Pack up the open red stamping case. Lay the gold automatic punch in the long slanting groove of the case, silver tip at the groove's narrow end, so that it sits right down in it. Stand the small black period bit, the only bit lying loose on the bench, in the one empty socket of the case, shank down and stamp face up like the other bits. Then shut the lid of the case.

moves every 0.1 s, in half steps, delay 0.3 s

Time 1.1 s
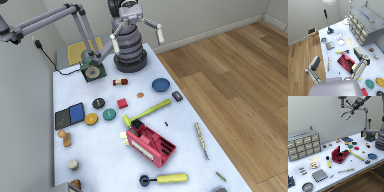C549 R487560341516559421402500480092

hold
R506514500502498501500
R518534501508496502500
R531558500512494503500
R542576499516494502500
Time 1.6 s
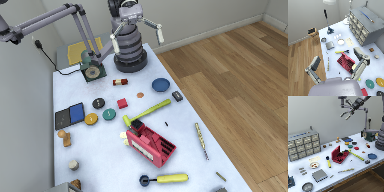C549 R488560341516559421402500480092

R548588501518494503500
R549594501520494503496
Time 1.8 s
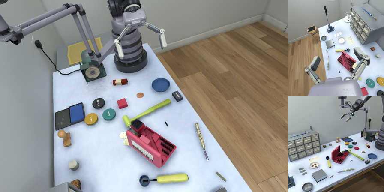C549 R490565341517562423403500478092

R550596499518496501500
R550594499518498501488
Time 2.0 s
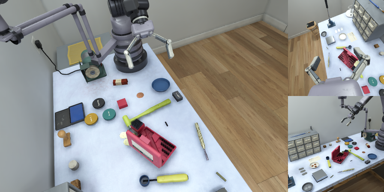C549 R495574341518567428403500475092

R549594501516500500500
R548596501516502500487
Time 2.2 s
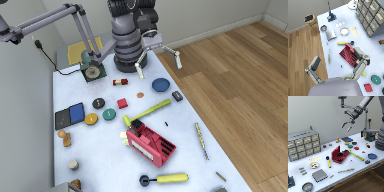C549 R500584341519572433404501473091

R548596499515502500500
R546594498515504500483
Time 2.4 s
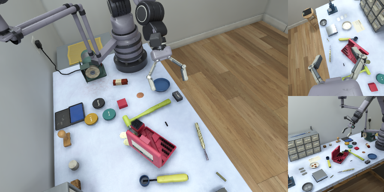C549 R505594341519576438404502473081

R546596498513506499500
R546596498511508499481
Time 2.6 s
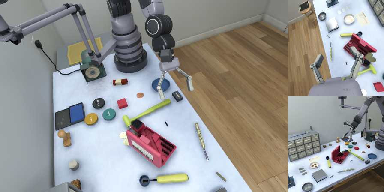C549 R511605340519580443404504474074

R545596496509508496500
R545596496509510496476
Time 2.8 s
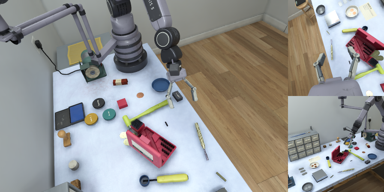C549 R516615340518583447403505476063

R543594495507512496500
R541592495504514495487
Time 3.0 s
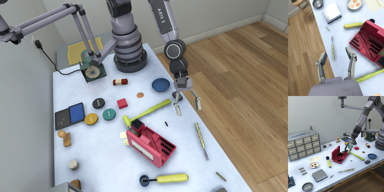C549 R521625340517585450402507479053

R533584493501514496500
R527574493501512496500
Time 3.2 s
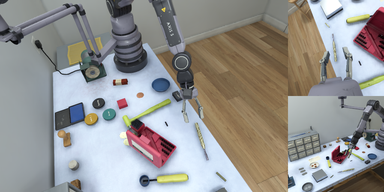C549 R526636339516586452402509483036

R519560493501508496500
R512546493
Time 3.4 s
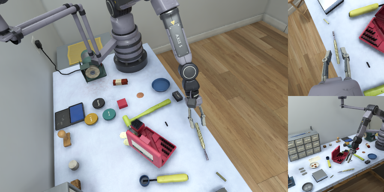C549 R529643339515587452401510487028

R506528493
hold
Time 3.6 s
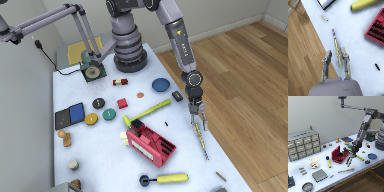C549 R532653338514587452401512492028

hold
hold
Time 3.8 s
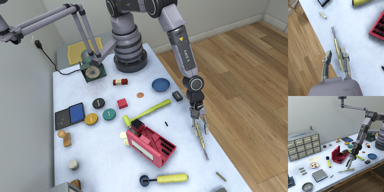C549 R533658337514587452401512493028

R500500500500500500495
R499508496
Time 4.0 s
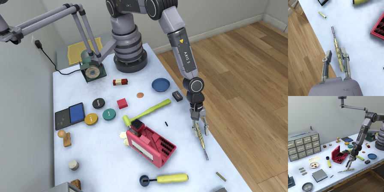C549 R533658337514587452401512493028

R498516491
R499520489
R500520492
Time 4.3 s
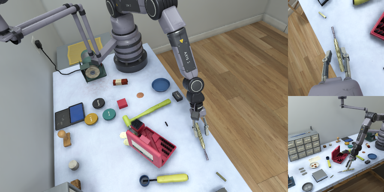C549 R533658337514587452401512493027

R502518494
R502514494
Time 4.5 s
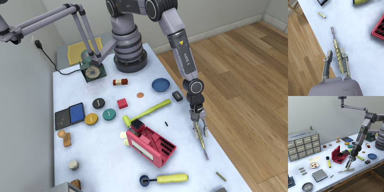C549 R533660336514587452401512493023

R501508496
hold
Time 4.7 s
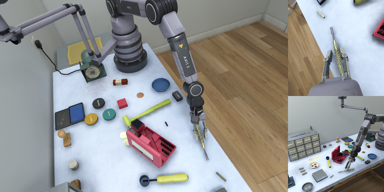C549 R533662335514587452401512493023

hold
R500500500500500500477
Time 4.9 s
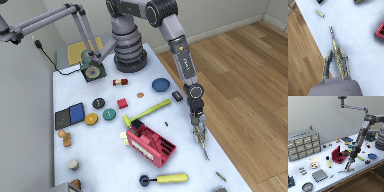C549 R533664335514587452401512493023

hold
hold
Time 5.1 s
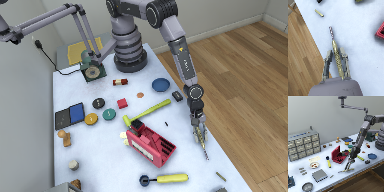C549 R533664334514587452401512493023

hold
hold
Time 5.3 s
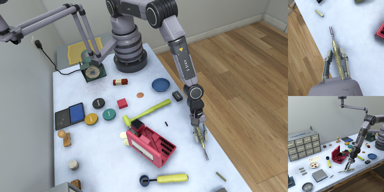C549 R533664334514587452401512493021

hold
hold
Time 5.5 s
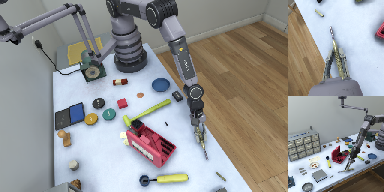C549 R533664334514587452401512493015

hold
R496480501
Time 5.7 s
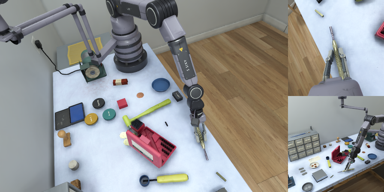C549 R533664334514587452401512493014

R486460504
R467444507502500501500
R445438512503498503500
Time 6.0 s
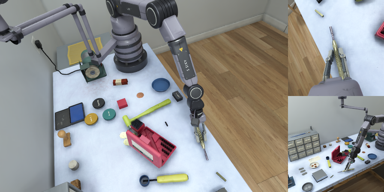C549 R533664335514587452401512493014

R423444516504492507500
R406456515503484511500
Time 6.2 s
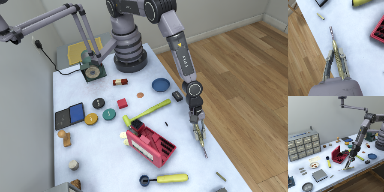C549 R531659335514587452401512493014

R399470513504480509500
R397482511504480509500
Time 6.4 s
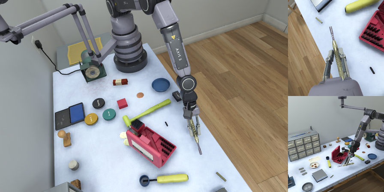C549 R525652336513588454401511492014

R408496503504480507500
R421506494502478507500
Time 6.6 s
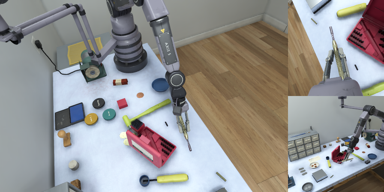C549 R514648338513589455401507485014

R429516486502478507500
R439528479503482505500
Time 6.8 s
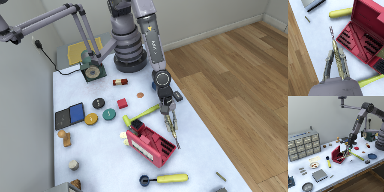C549 R503646339513590458403504478014

R456532473501488502500
R473528472501496502500
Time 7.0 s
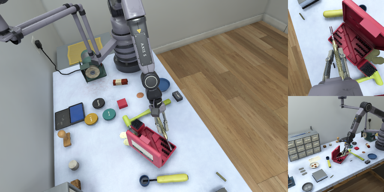C549 R495647338515590459405502470014

R485518479
R494508490
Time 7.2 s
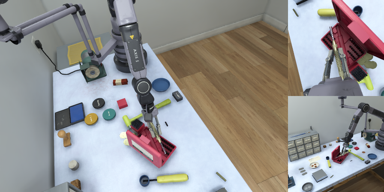C549 R489651335516591461407501464014

hold
hold
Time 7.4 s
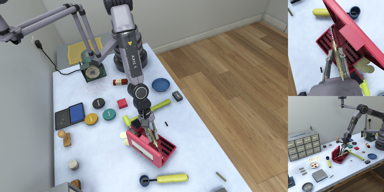C549 R486654333516591461407500463014

R501512498500498500500
R501524498
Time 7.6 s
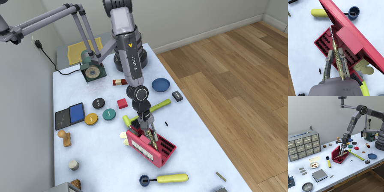C549 R486654332516591461407500463014

R498524499
R498518499498500501500
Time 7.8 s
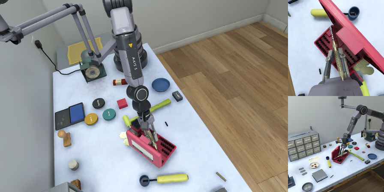C549 R486655332516591461407500463014

R500510500
R502506499
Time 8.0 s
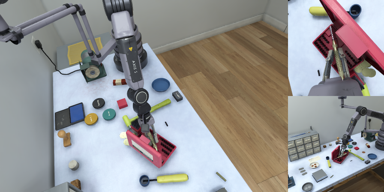C549 R486658331516591462407500462014

hold
R503502497
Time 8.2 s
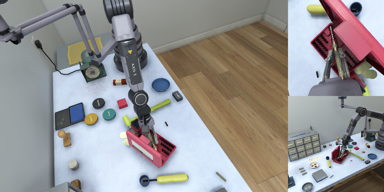C549 R486659331515591461407500462014

R503502497499500498500
R502502499497498497500
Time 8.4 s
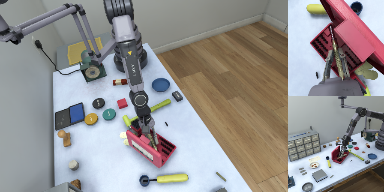C549 R486660331515591461407499463014

R502504501495498496500
R499506502492500498510
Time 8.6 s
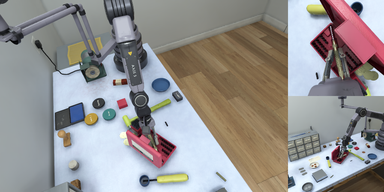C549 R486660331516591461407500463014

R498504501494500498507
hold
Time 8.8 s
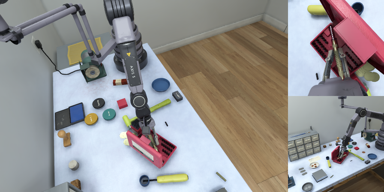C549 R487660331517590460408500462014

hold
hold
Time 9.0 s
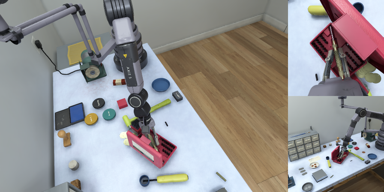C549 R486661331518589457407500462017

hold
R501482502
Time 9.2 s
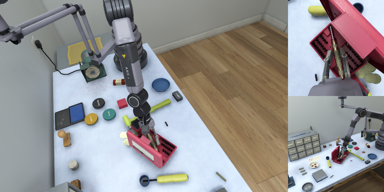C549 R486661331518588457408500462021

R505466505499502502500
R512460516504504509500
R520462526508508517500
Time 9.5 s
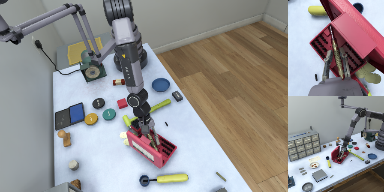C549 R486661331518588457408500462021

R524472532512514522500
R525484536518516524500
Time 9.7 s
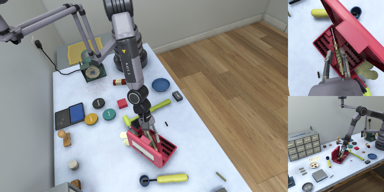C549 R487657331517588457407499462021

R526494541524516519500
R528500541528516512500
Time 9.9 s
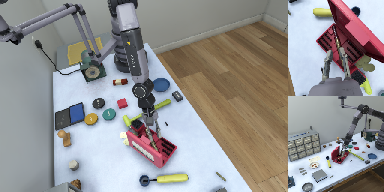C549 R489652335508591459406493466021

R529504539532516505500
R527510539533514501500
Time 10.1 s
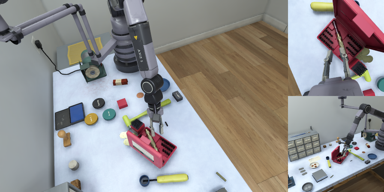C549 R492651339498594466405488471021

R523514536532512497500
R520518531531512492500
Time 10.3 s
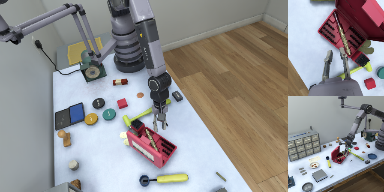C549 R495651343493597477404487476021

R519526528525508491500
R516534525521506491500
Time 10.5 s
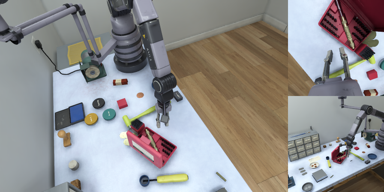C549 R498653347492599489403490479021

R512536516514502496500
R506534508506500500500
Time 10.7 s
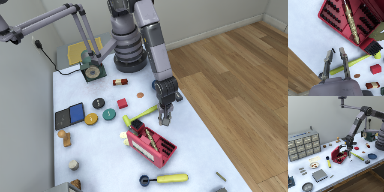C549 R500654350495600498402494481021

R501520504
R500506500
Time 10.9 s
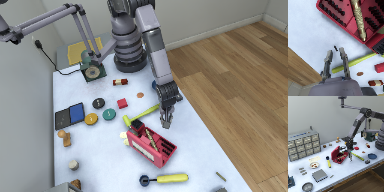C549 R502659353498600508401500483021

hold
hold
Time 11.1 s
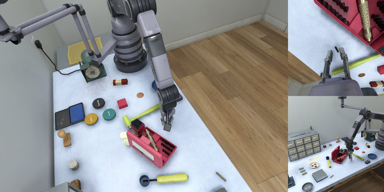C549 R502662354498600509401500483021

hold
R500504500
R501508498
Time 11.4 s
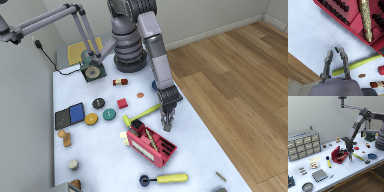C549 R502662354498600509401500483021

R501510496
R499510498
R498510499
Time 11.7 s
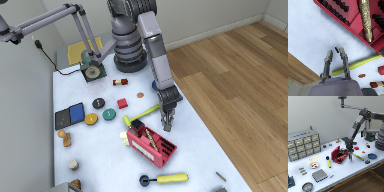C549 R502662354498600509401500483021

R501508498
R501506498
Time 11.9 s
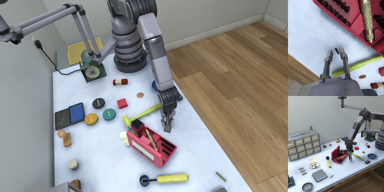C549 R503663353498600509401500483021

R500504500
hold
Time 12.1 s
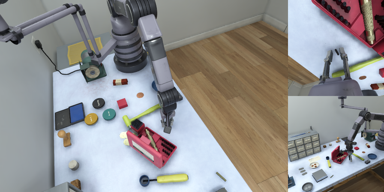C549 R502665353498600509401500483021

R500502500
R500504500
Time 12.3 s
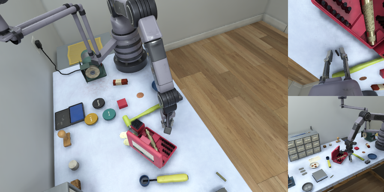C549 R502665353498600509401500483021

hold
R500500500
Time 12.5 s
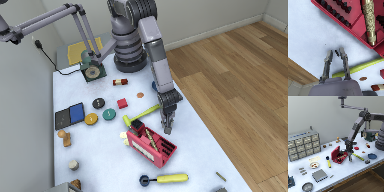C549 R502665353498600509401500483021

hold
hold
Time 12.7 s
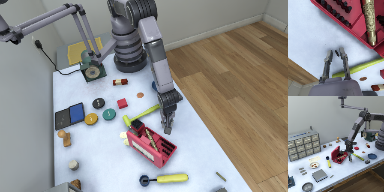C549 R502666353498600509401500483021

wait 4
R500502500500500500479
hold
hold
hold
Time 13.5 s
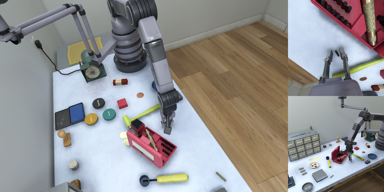C549 R502666353498600509401500483021

hold
hold
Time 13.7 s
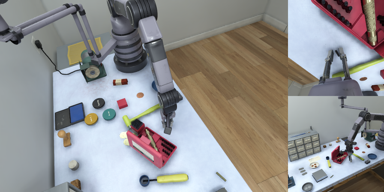C549 R503666353498600509401500483013

hold
hold
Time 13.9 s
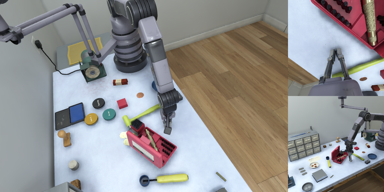C549 R502666353498600509401500483006

R500484500
R498464499498500499500
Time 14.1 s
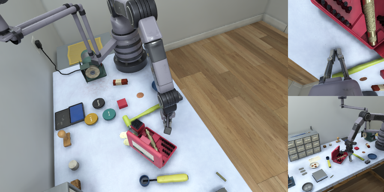C549 R502666353498600509401500483005

R497444497493502504500
R495436495489504511500
R492446492483504518500
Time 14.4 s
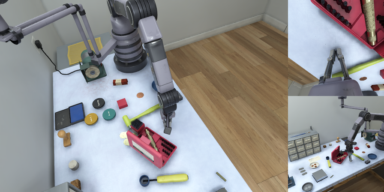C549 R502665353498600509401500483005

R489462489477504523500
R489474487472502525500
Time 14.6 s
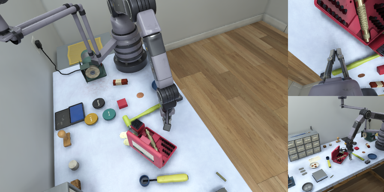C549 R502659353497600507401498484005

R491482489470502525500
R491488489469500522500
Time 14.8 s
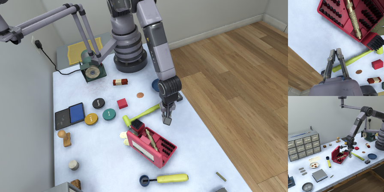C549 R501653352491600501401491485005

R491490489467498520500
R491492489467496516500
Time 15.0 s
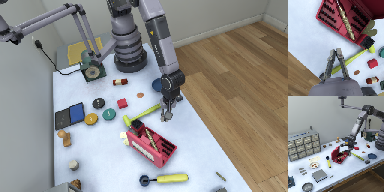C549 R500650351481598491403480488005

R493494490466494511500
R493494490464494509500
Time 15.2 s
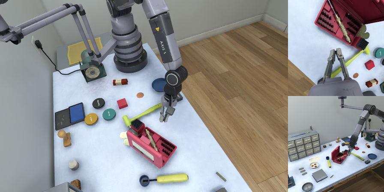C549 R499649350475595483404473490005

R494496490465492505500
R494496490467490499500
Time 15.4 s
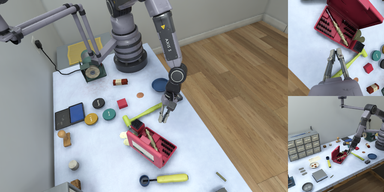C549 R497648349468589469407464493005

R494498490466490495500
R494498490466490488500
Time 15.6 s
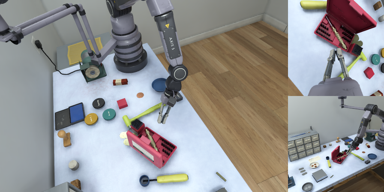C549 R497647348465583457408460496005

R495498488467488485500
R493498488467488483500
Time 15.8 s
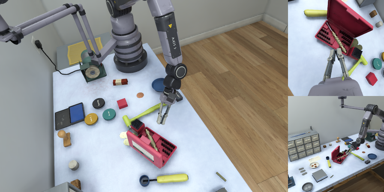C549 R496647347467577446409459498005

R493502490468490481500
R494504490469490479500
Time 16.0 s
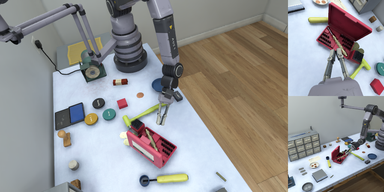C549 R495647346471571435408462499005

R494502490469490479500
R496504491470490479500
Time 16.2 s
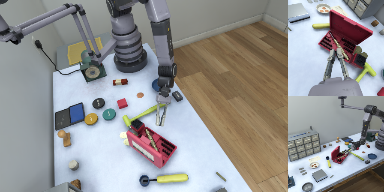C549 R494646344478564426405467499005

R496506491470492479500
R496508491468492481500
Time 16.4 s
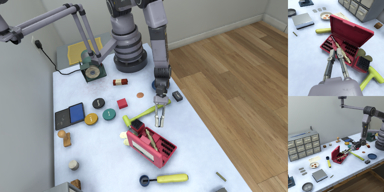C549 R493647343486556418403474500005

R494508492469492483500
R495510495471494484500
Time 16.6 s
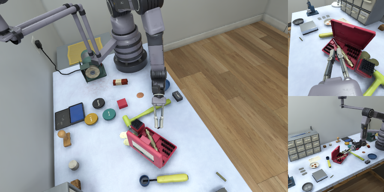C549 R493647343491549413402480499005

R497512495475494487500
R500516494478496490500
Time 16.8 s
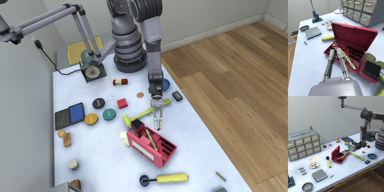C549 R492648341498537407401489497005

R502520494482496491500
R505526497489498495500
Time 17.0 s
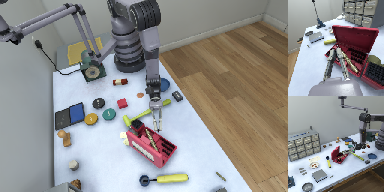C549 R492649341502527404400494496005

R506526500
R504516499
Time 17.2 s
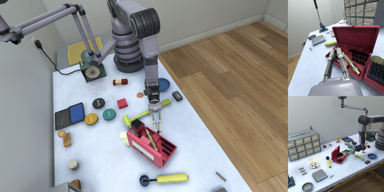C549 R492650340505518402400498494005

R502506501
hold
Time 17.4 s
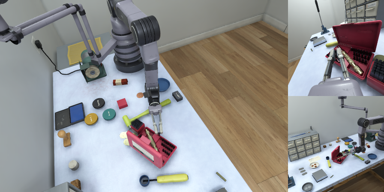C549 R492653339506513401400500493005

hold
R500506500500498500500
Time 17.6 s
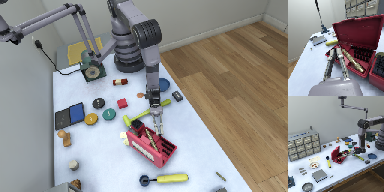C549 R493655339506513401400500494005

R500512500
R500516500
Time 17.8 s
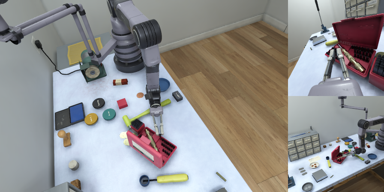C549 R493655339506513401400500494005

R502516501
R502514501
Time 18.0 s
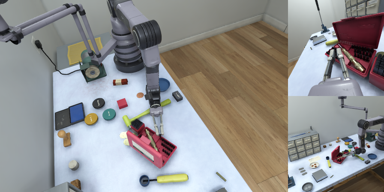C549 R493656339507513401400500493005

R502510501
R500506500
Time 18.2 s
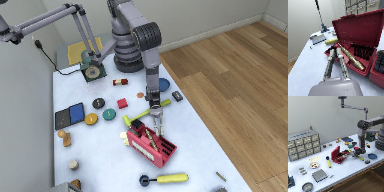C549 R493658339507513401400500493005

hold
hold
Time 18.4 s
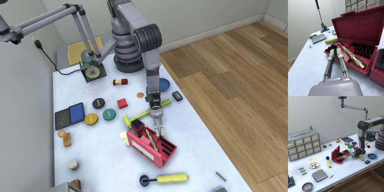C549 R493659339507513401400500493005

hold
hold
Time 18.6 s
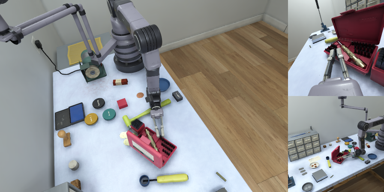C549 R493660339507513401400500493005

R500502500
hold
R500502500
R501502498
R500504500
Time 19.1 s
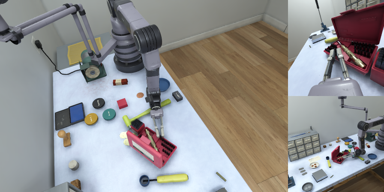C549 R493660339507513401400500493005

hold
R500500500
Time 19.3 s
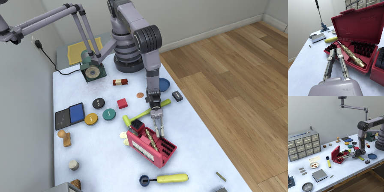C549 R493660339507513401400500493005

hold
hold
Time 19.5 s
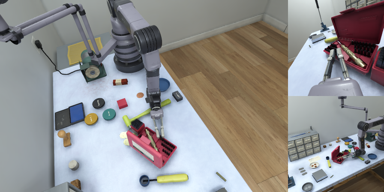C549 R493660339507513401400500493005

hold
hold
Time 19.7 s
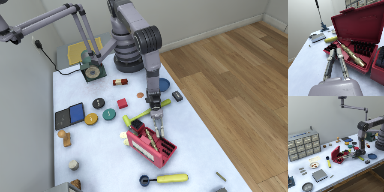C549 R493661339507513401400500493005

hold
hold
R500498500
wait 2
R500502500
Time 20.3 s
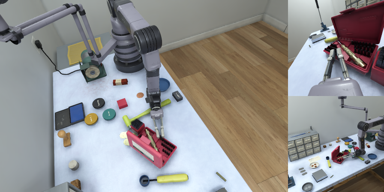C549 R493660339507513401400500493005

hold
R499502502
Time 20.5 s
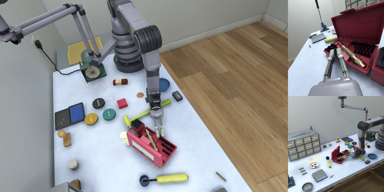C549 R493660339507513401400500493005

R499502502
R500504500
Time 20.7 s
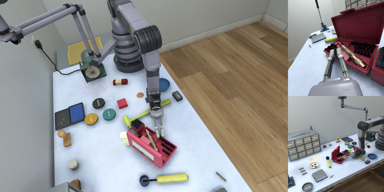C549 R493660339507513401400500493005

R500500500
hold
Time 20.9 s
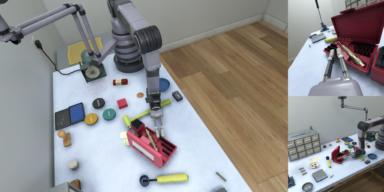C549 R493660340507513401400500493005

hold
hold
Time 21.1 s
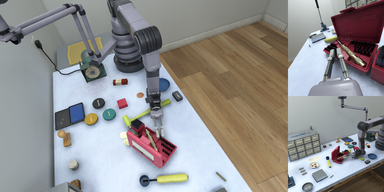C549 R493661339507513401400500493005

hold
hold
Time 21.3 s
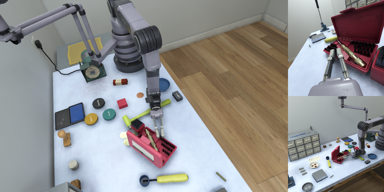C549 R493661340507513401400500493005

hold
R499498498
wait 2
R500502500
R500500500
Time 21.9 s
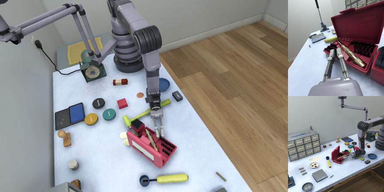C549 R493660339507513401400500493005

hold
hold
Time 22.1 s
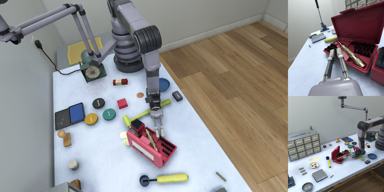C549 R493660339507513401400500493005

hold
hold
hold
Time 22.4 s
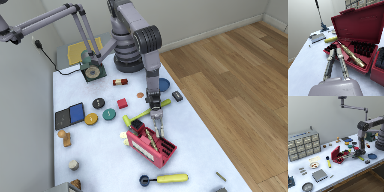C549 R493660339507513401400500493005

hold
R500502500
hold
R500500500
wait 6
R502500501
R501502502
hold
R500500500
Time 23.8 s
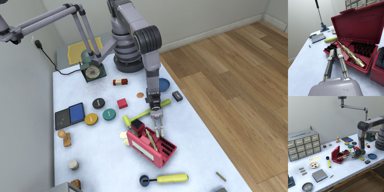C549 R493660339507513401400500493005

hold
hold
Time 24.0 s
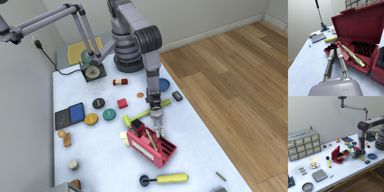C549 R493660339507513401400500493005

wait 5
R500498500
hold
R498500499
R498502499
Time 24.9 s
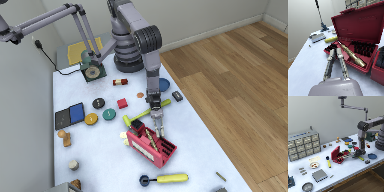C549 R493660339507513401400500493005

R500504500
hold
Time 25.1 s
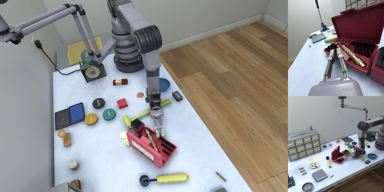C549 R493660339507513401400500493005

R500500500
hold
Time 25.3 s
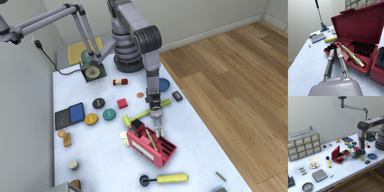C549 R493660339507513401400500493005

hold
hold
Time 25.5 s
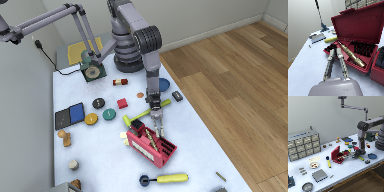C549 R493660339507513401400500493005

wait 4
R502502501
R502504501
hold
R500502500
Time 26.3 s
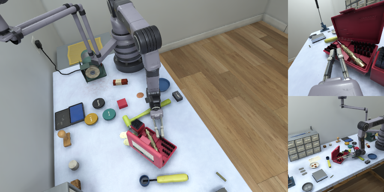C549 R493660339507513401400500493005

R500502500
R500502500
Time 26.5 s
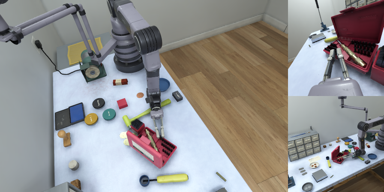C549 R493661339507513401400500493005

R500502500
R500502500
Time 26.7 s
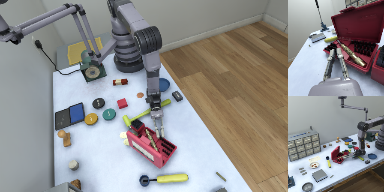C549 R493661339507513401400500493005

hold
hold
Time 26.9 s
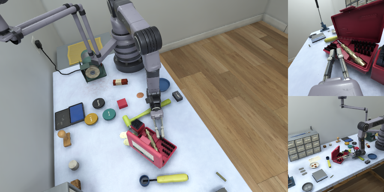C549 R493661339507513401400500493005

R500500500500500500510
R500500500500500500507
hold
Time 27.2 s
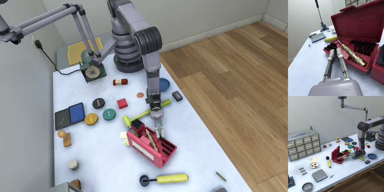C549 R493662339507513401400500493005

hold
R499498502
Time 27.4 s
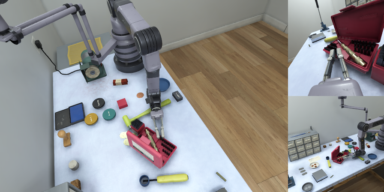C549 R493662339507513401400500493006

R499496504
R500490508
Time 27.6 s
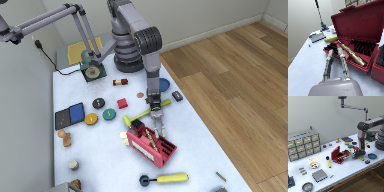C549 R493662339507513401400500493013

R500482515
R498476520
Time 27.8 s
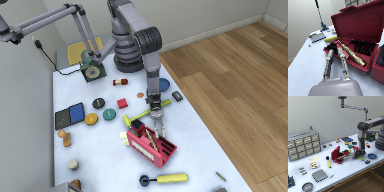C549 R493661339507513401400500493013

R498474522
R499478518
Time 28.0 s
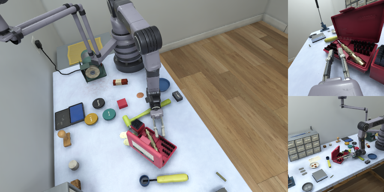C549 R493661340507513401400500493013

hold
hold
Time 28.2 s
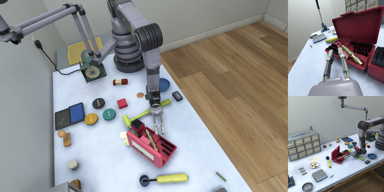C549 R493658343507513401400500493013

hold
R500476500500502500500
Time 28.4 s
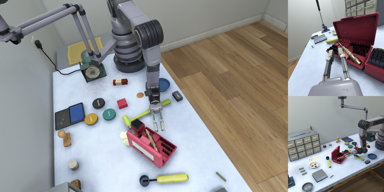C549 R493655345507513401400500493013

R499454498500508500507
R495444495504526501500
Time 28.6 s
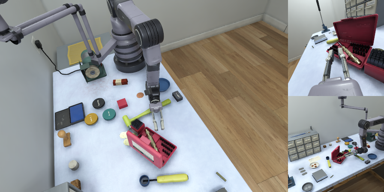C549 R493655345507513401400500493013

R491444493508542500510
R488452492510550493500
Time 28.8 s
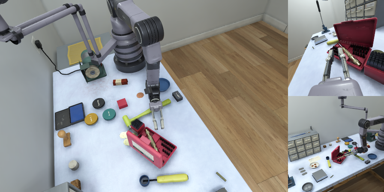C549 R493652345506513401400500494013

R488462490509554484500
R486470490506554477500
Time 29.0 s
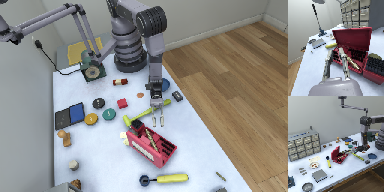C549 R492646344494515401400499506020

R486476492506552471504
R484480491505548466500
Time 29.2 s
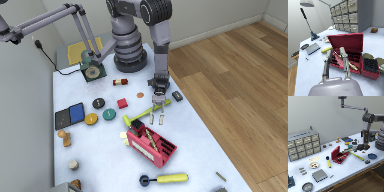C549 R490641344476519405403503525023

R484482489504546464503
R482484489503544461500
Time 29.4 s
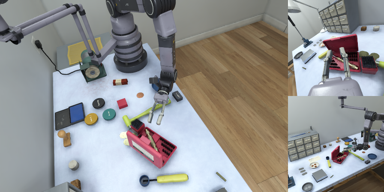C549 R489638343460524412411511543024

R484486489501544459500
R484486489500542456500
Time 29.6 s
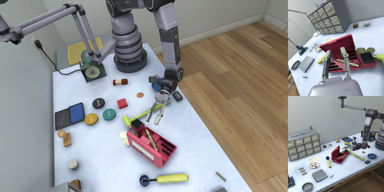C549 R488636342449532420422521558028

R484488489500540456504
R484490489500538456500
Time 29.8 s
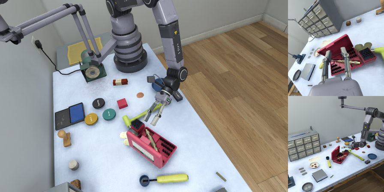C549 R486634341442541429436532570029

R482492489500538456503
R484494489498536454500
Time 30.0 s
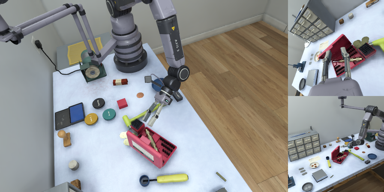C549 R485633340439548436450539577029

R484494489496536453500
R484496489496536453500
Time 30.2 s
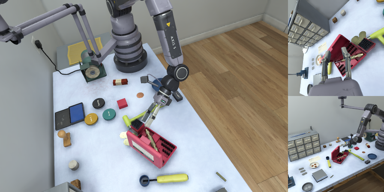C549 R483632339440558445468546583033

R485496487496536453500
R485498487496536455500
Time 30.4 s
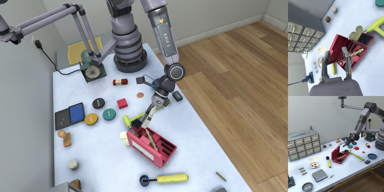C549 R481631337445570454493551586035

R483500487494536455500
R480506482493534459500
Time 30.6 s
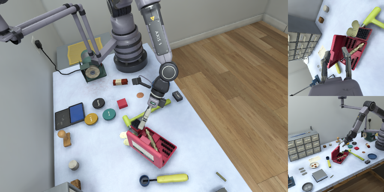C549 R480631336452578460514552584035

R475512478493530467500
R473526476495520480500
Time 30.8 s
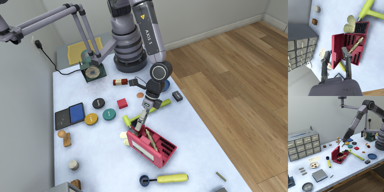C549 R478631334461585465534549580035

R475538477
R480538482
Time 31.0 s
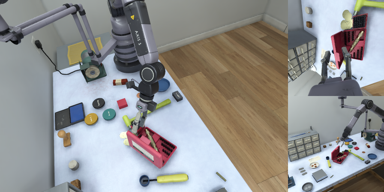C549 R476631332469589466551545573035

R487530486
R496518493
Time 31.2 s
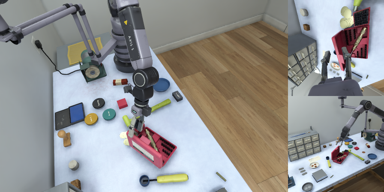C549 R474634330472590467557543570035

hold
hold
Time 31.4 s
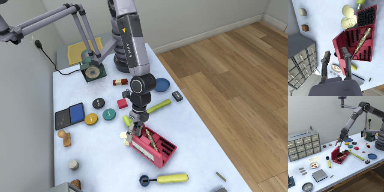C549 R471639328472590467558543569035

R499500502
R501500504
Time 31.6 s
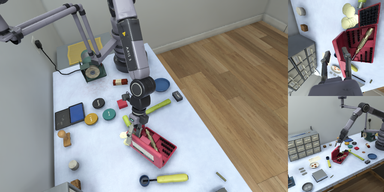C549 R471640327472590467558543569035

R512502518498500501500
R524504532495500503500
R531510538495500505500
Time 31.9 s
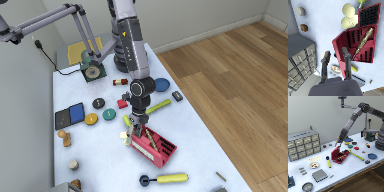C549 R471640327472590467558543569035

R531514538495500505500
R530518535495500505500
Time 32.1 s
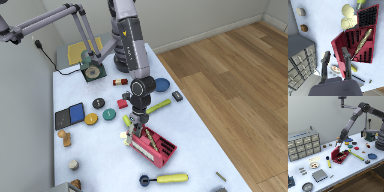C549 R472640329472590466557544569035

R528520533493500504500
R524528527492500506500
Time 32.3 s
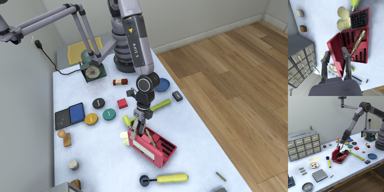C549 R474641332471589465557546568036

R521532522492500508500
R517536519492500506500
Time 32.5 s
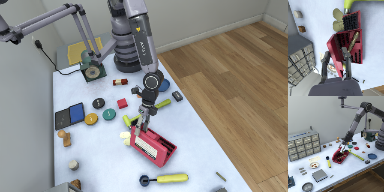C549 R478643337469587462556549567035

R514538516492500506500
R511536513495500505500
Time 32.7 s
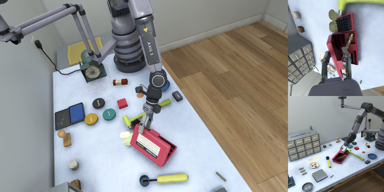C549 R481646340467585460555552566035

R507532510495500503500
R506526508
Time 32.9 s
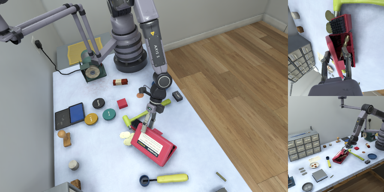C549 R483650342465583457553556564035

R505518505
R503512503
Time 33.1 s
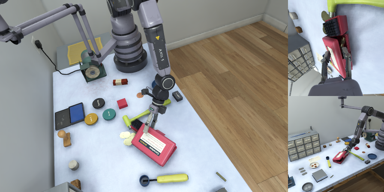C549 R484654343463581455552558563035

R503508505
R504506507
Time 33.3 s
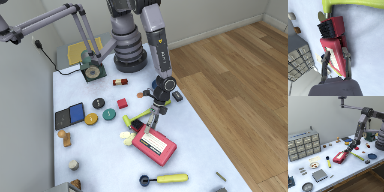C549 R485656344463581454552559562035

R506504508
hold
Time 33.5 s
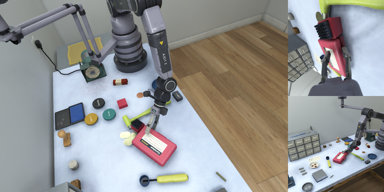C549 R485658345463581454551559562035

hold
hold
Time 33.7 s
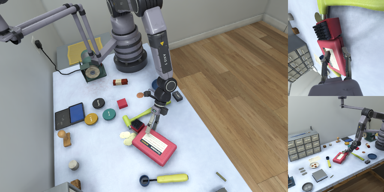C549 R485659345463581454552559562035

R508486508
R515468521500500500540
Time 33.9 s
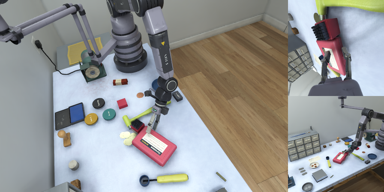C549 R486659346463581454552559562035

R519444530500500500540
R517428534500502500540
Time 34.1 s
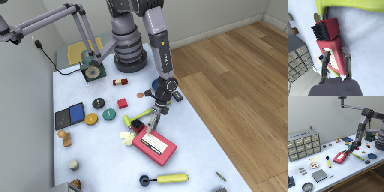C549 R486659346462581454552559562035

R515424535500500500540
R511428534502500501540
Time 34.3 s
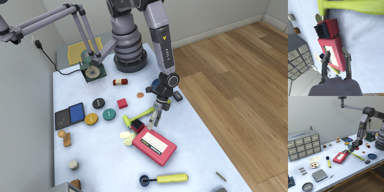C549 R488654349463581454552559562036

R508440529502500501538
R504454522
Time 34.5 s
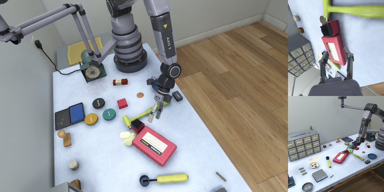C549 R490646353462581454552559562050

R501476513
R501492504
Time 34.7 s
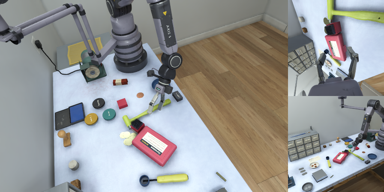C549 R491638356463581455552559562067

hold
hold
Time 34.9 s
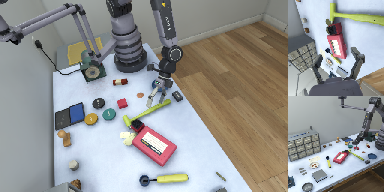C549 R491634358463581455552559562084

hold
hold
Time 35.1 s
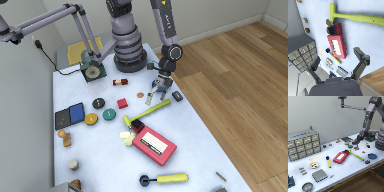C549 R491634359462581455552559562092

hold
hold
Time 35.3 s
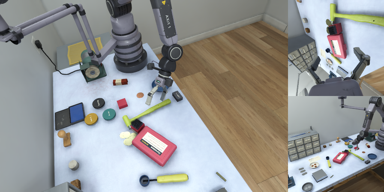C549 R491634359462581455552559562092

hold
hold
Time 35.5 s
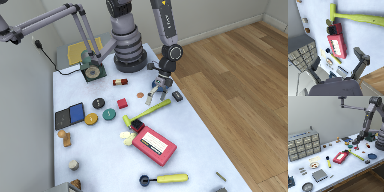C549 R491634359462581455552559562092

hold
hold
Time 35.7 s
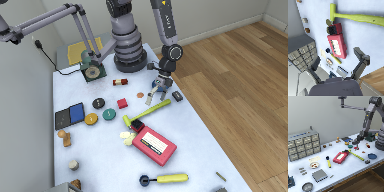C549 R491634359462581455552559562092

hold
hold
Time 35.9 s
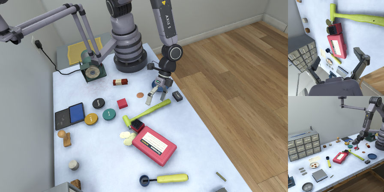C549 R491634359462581455552559562092

done
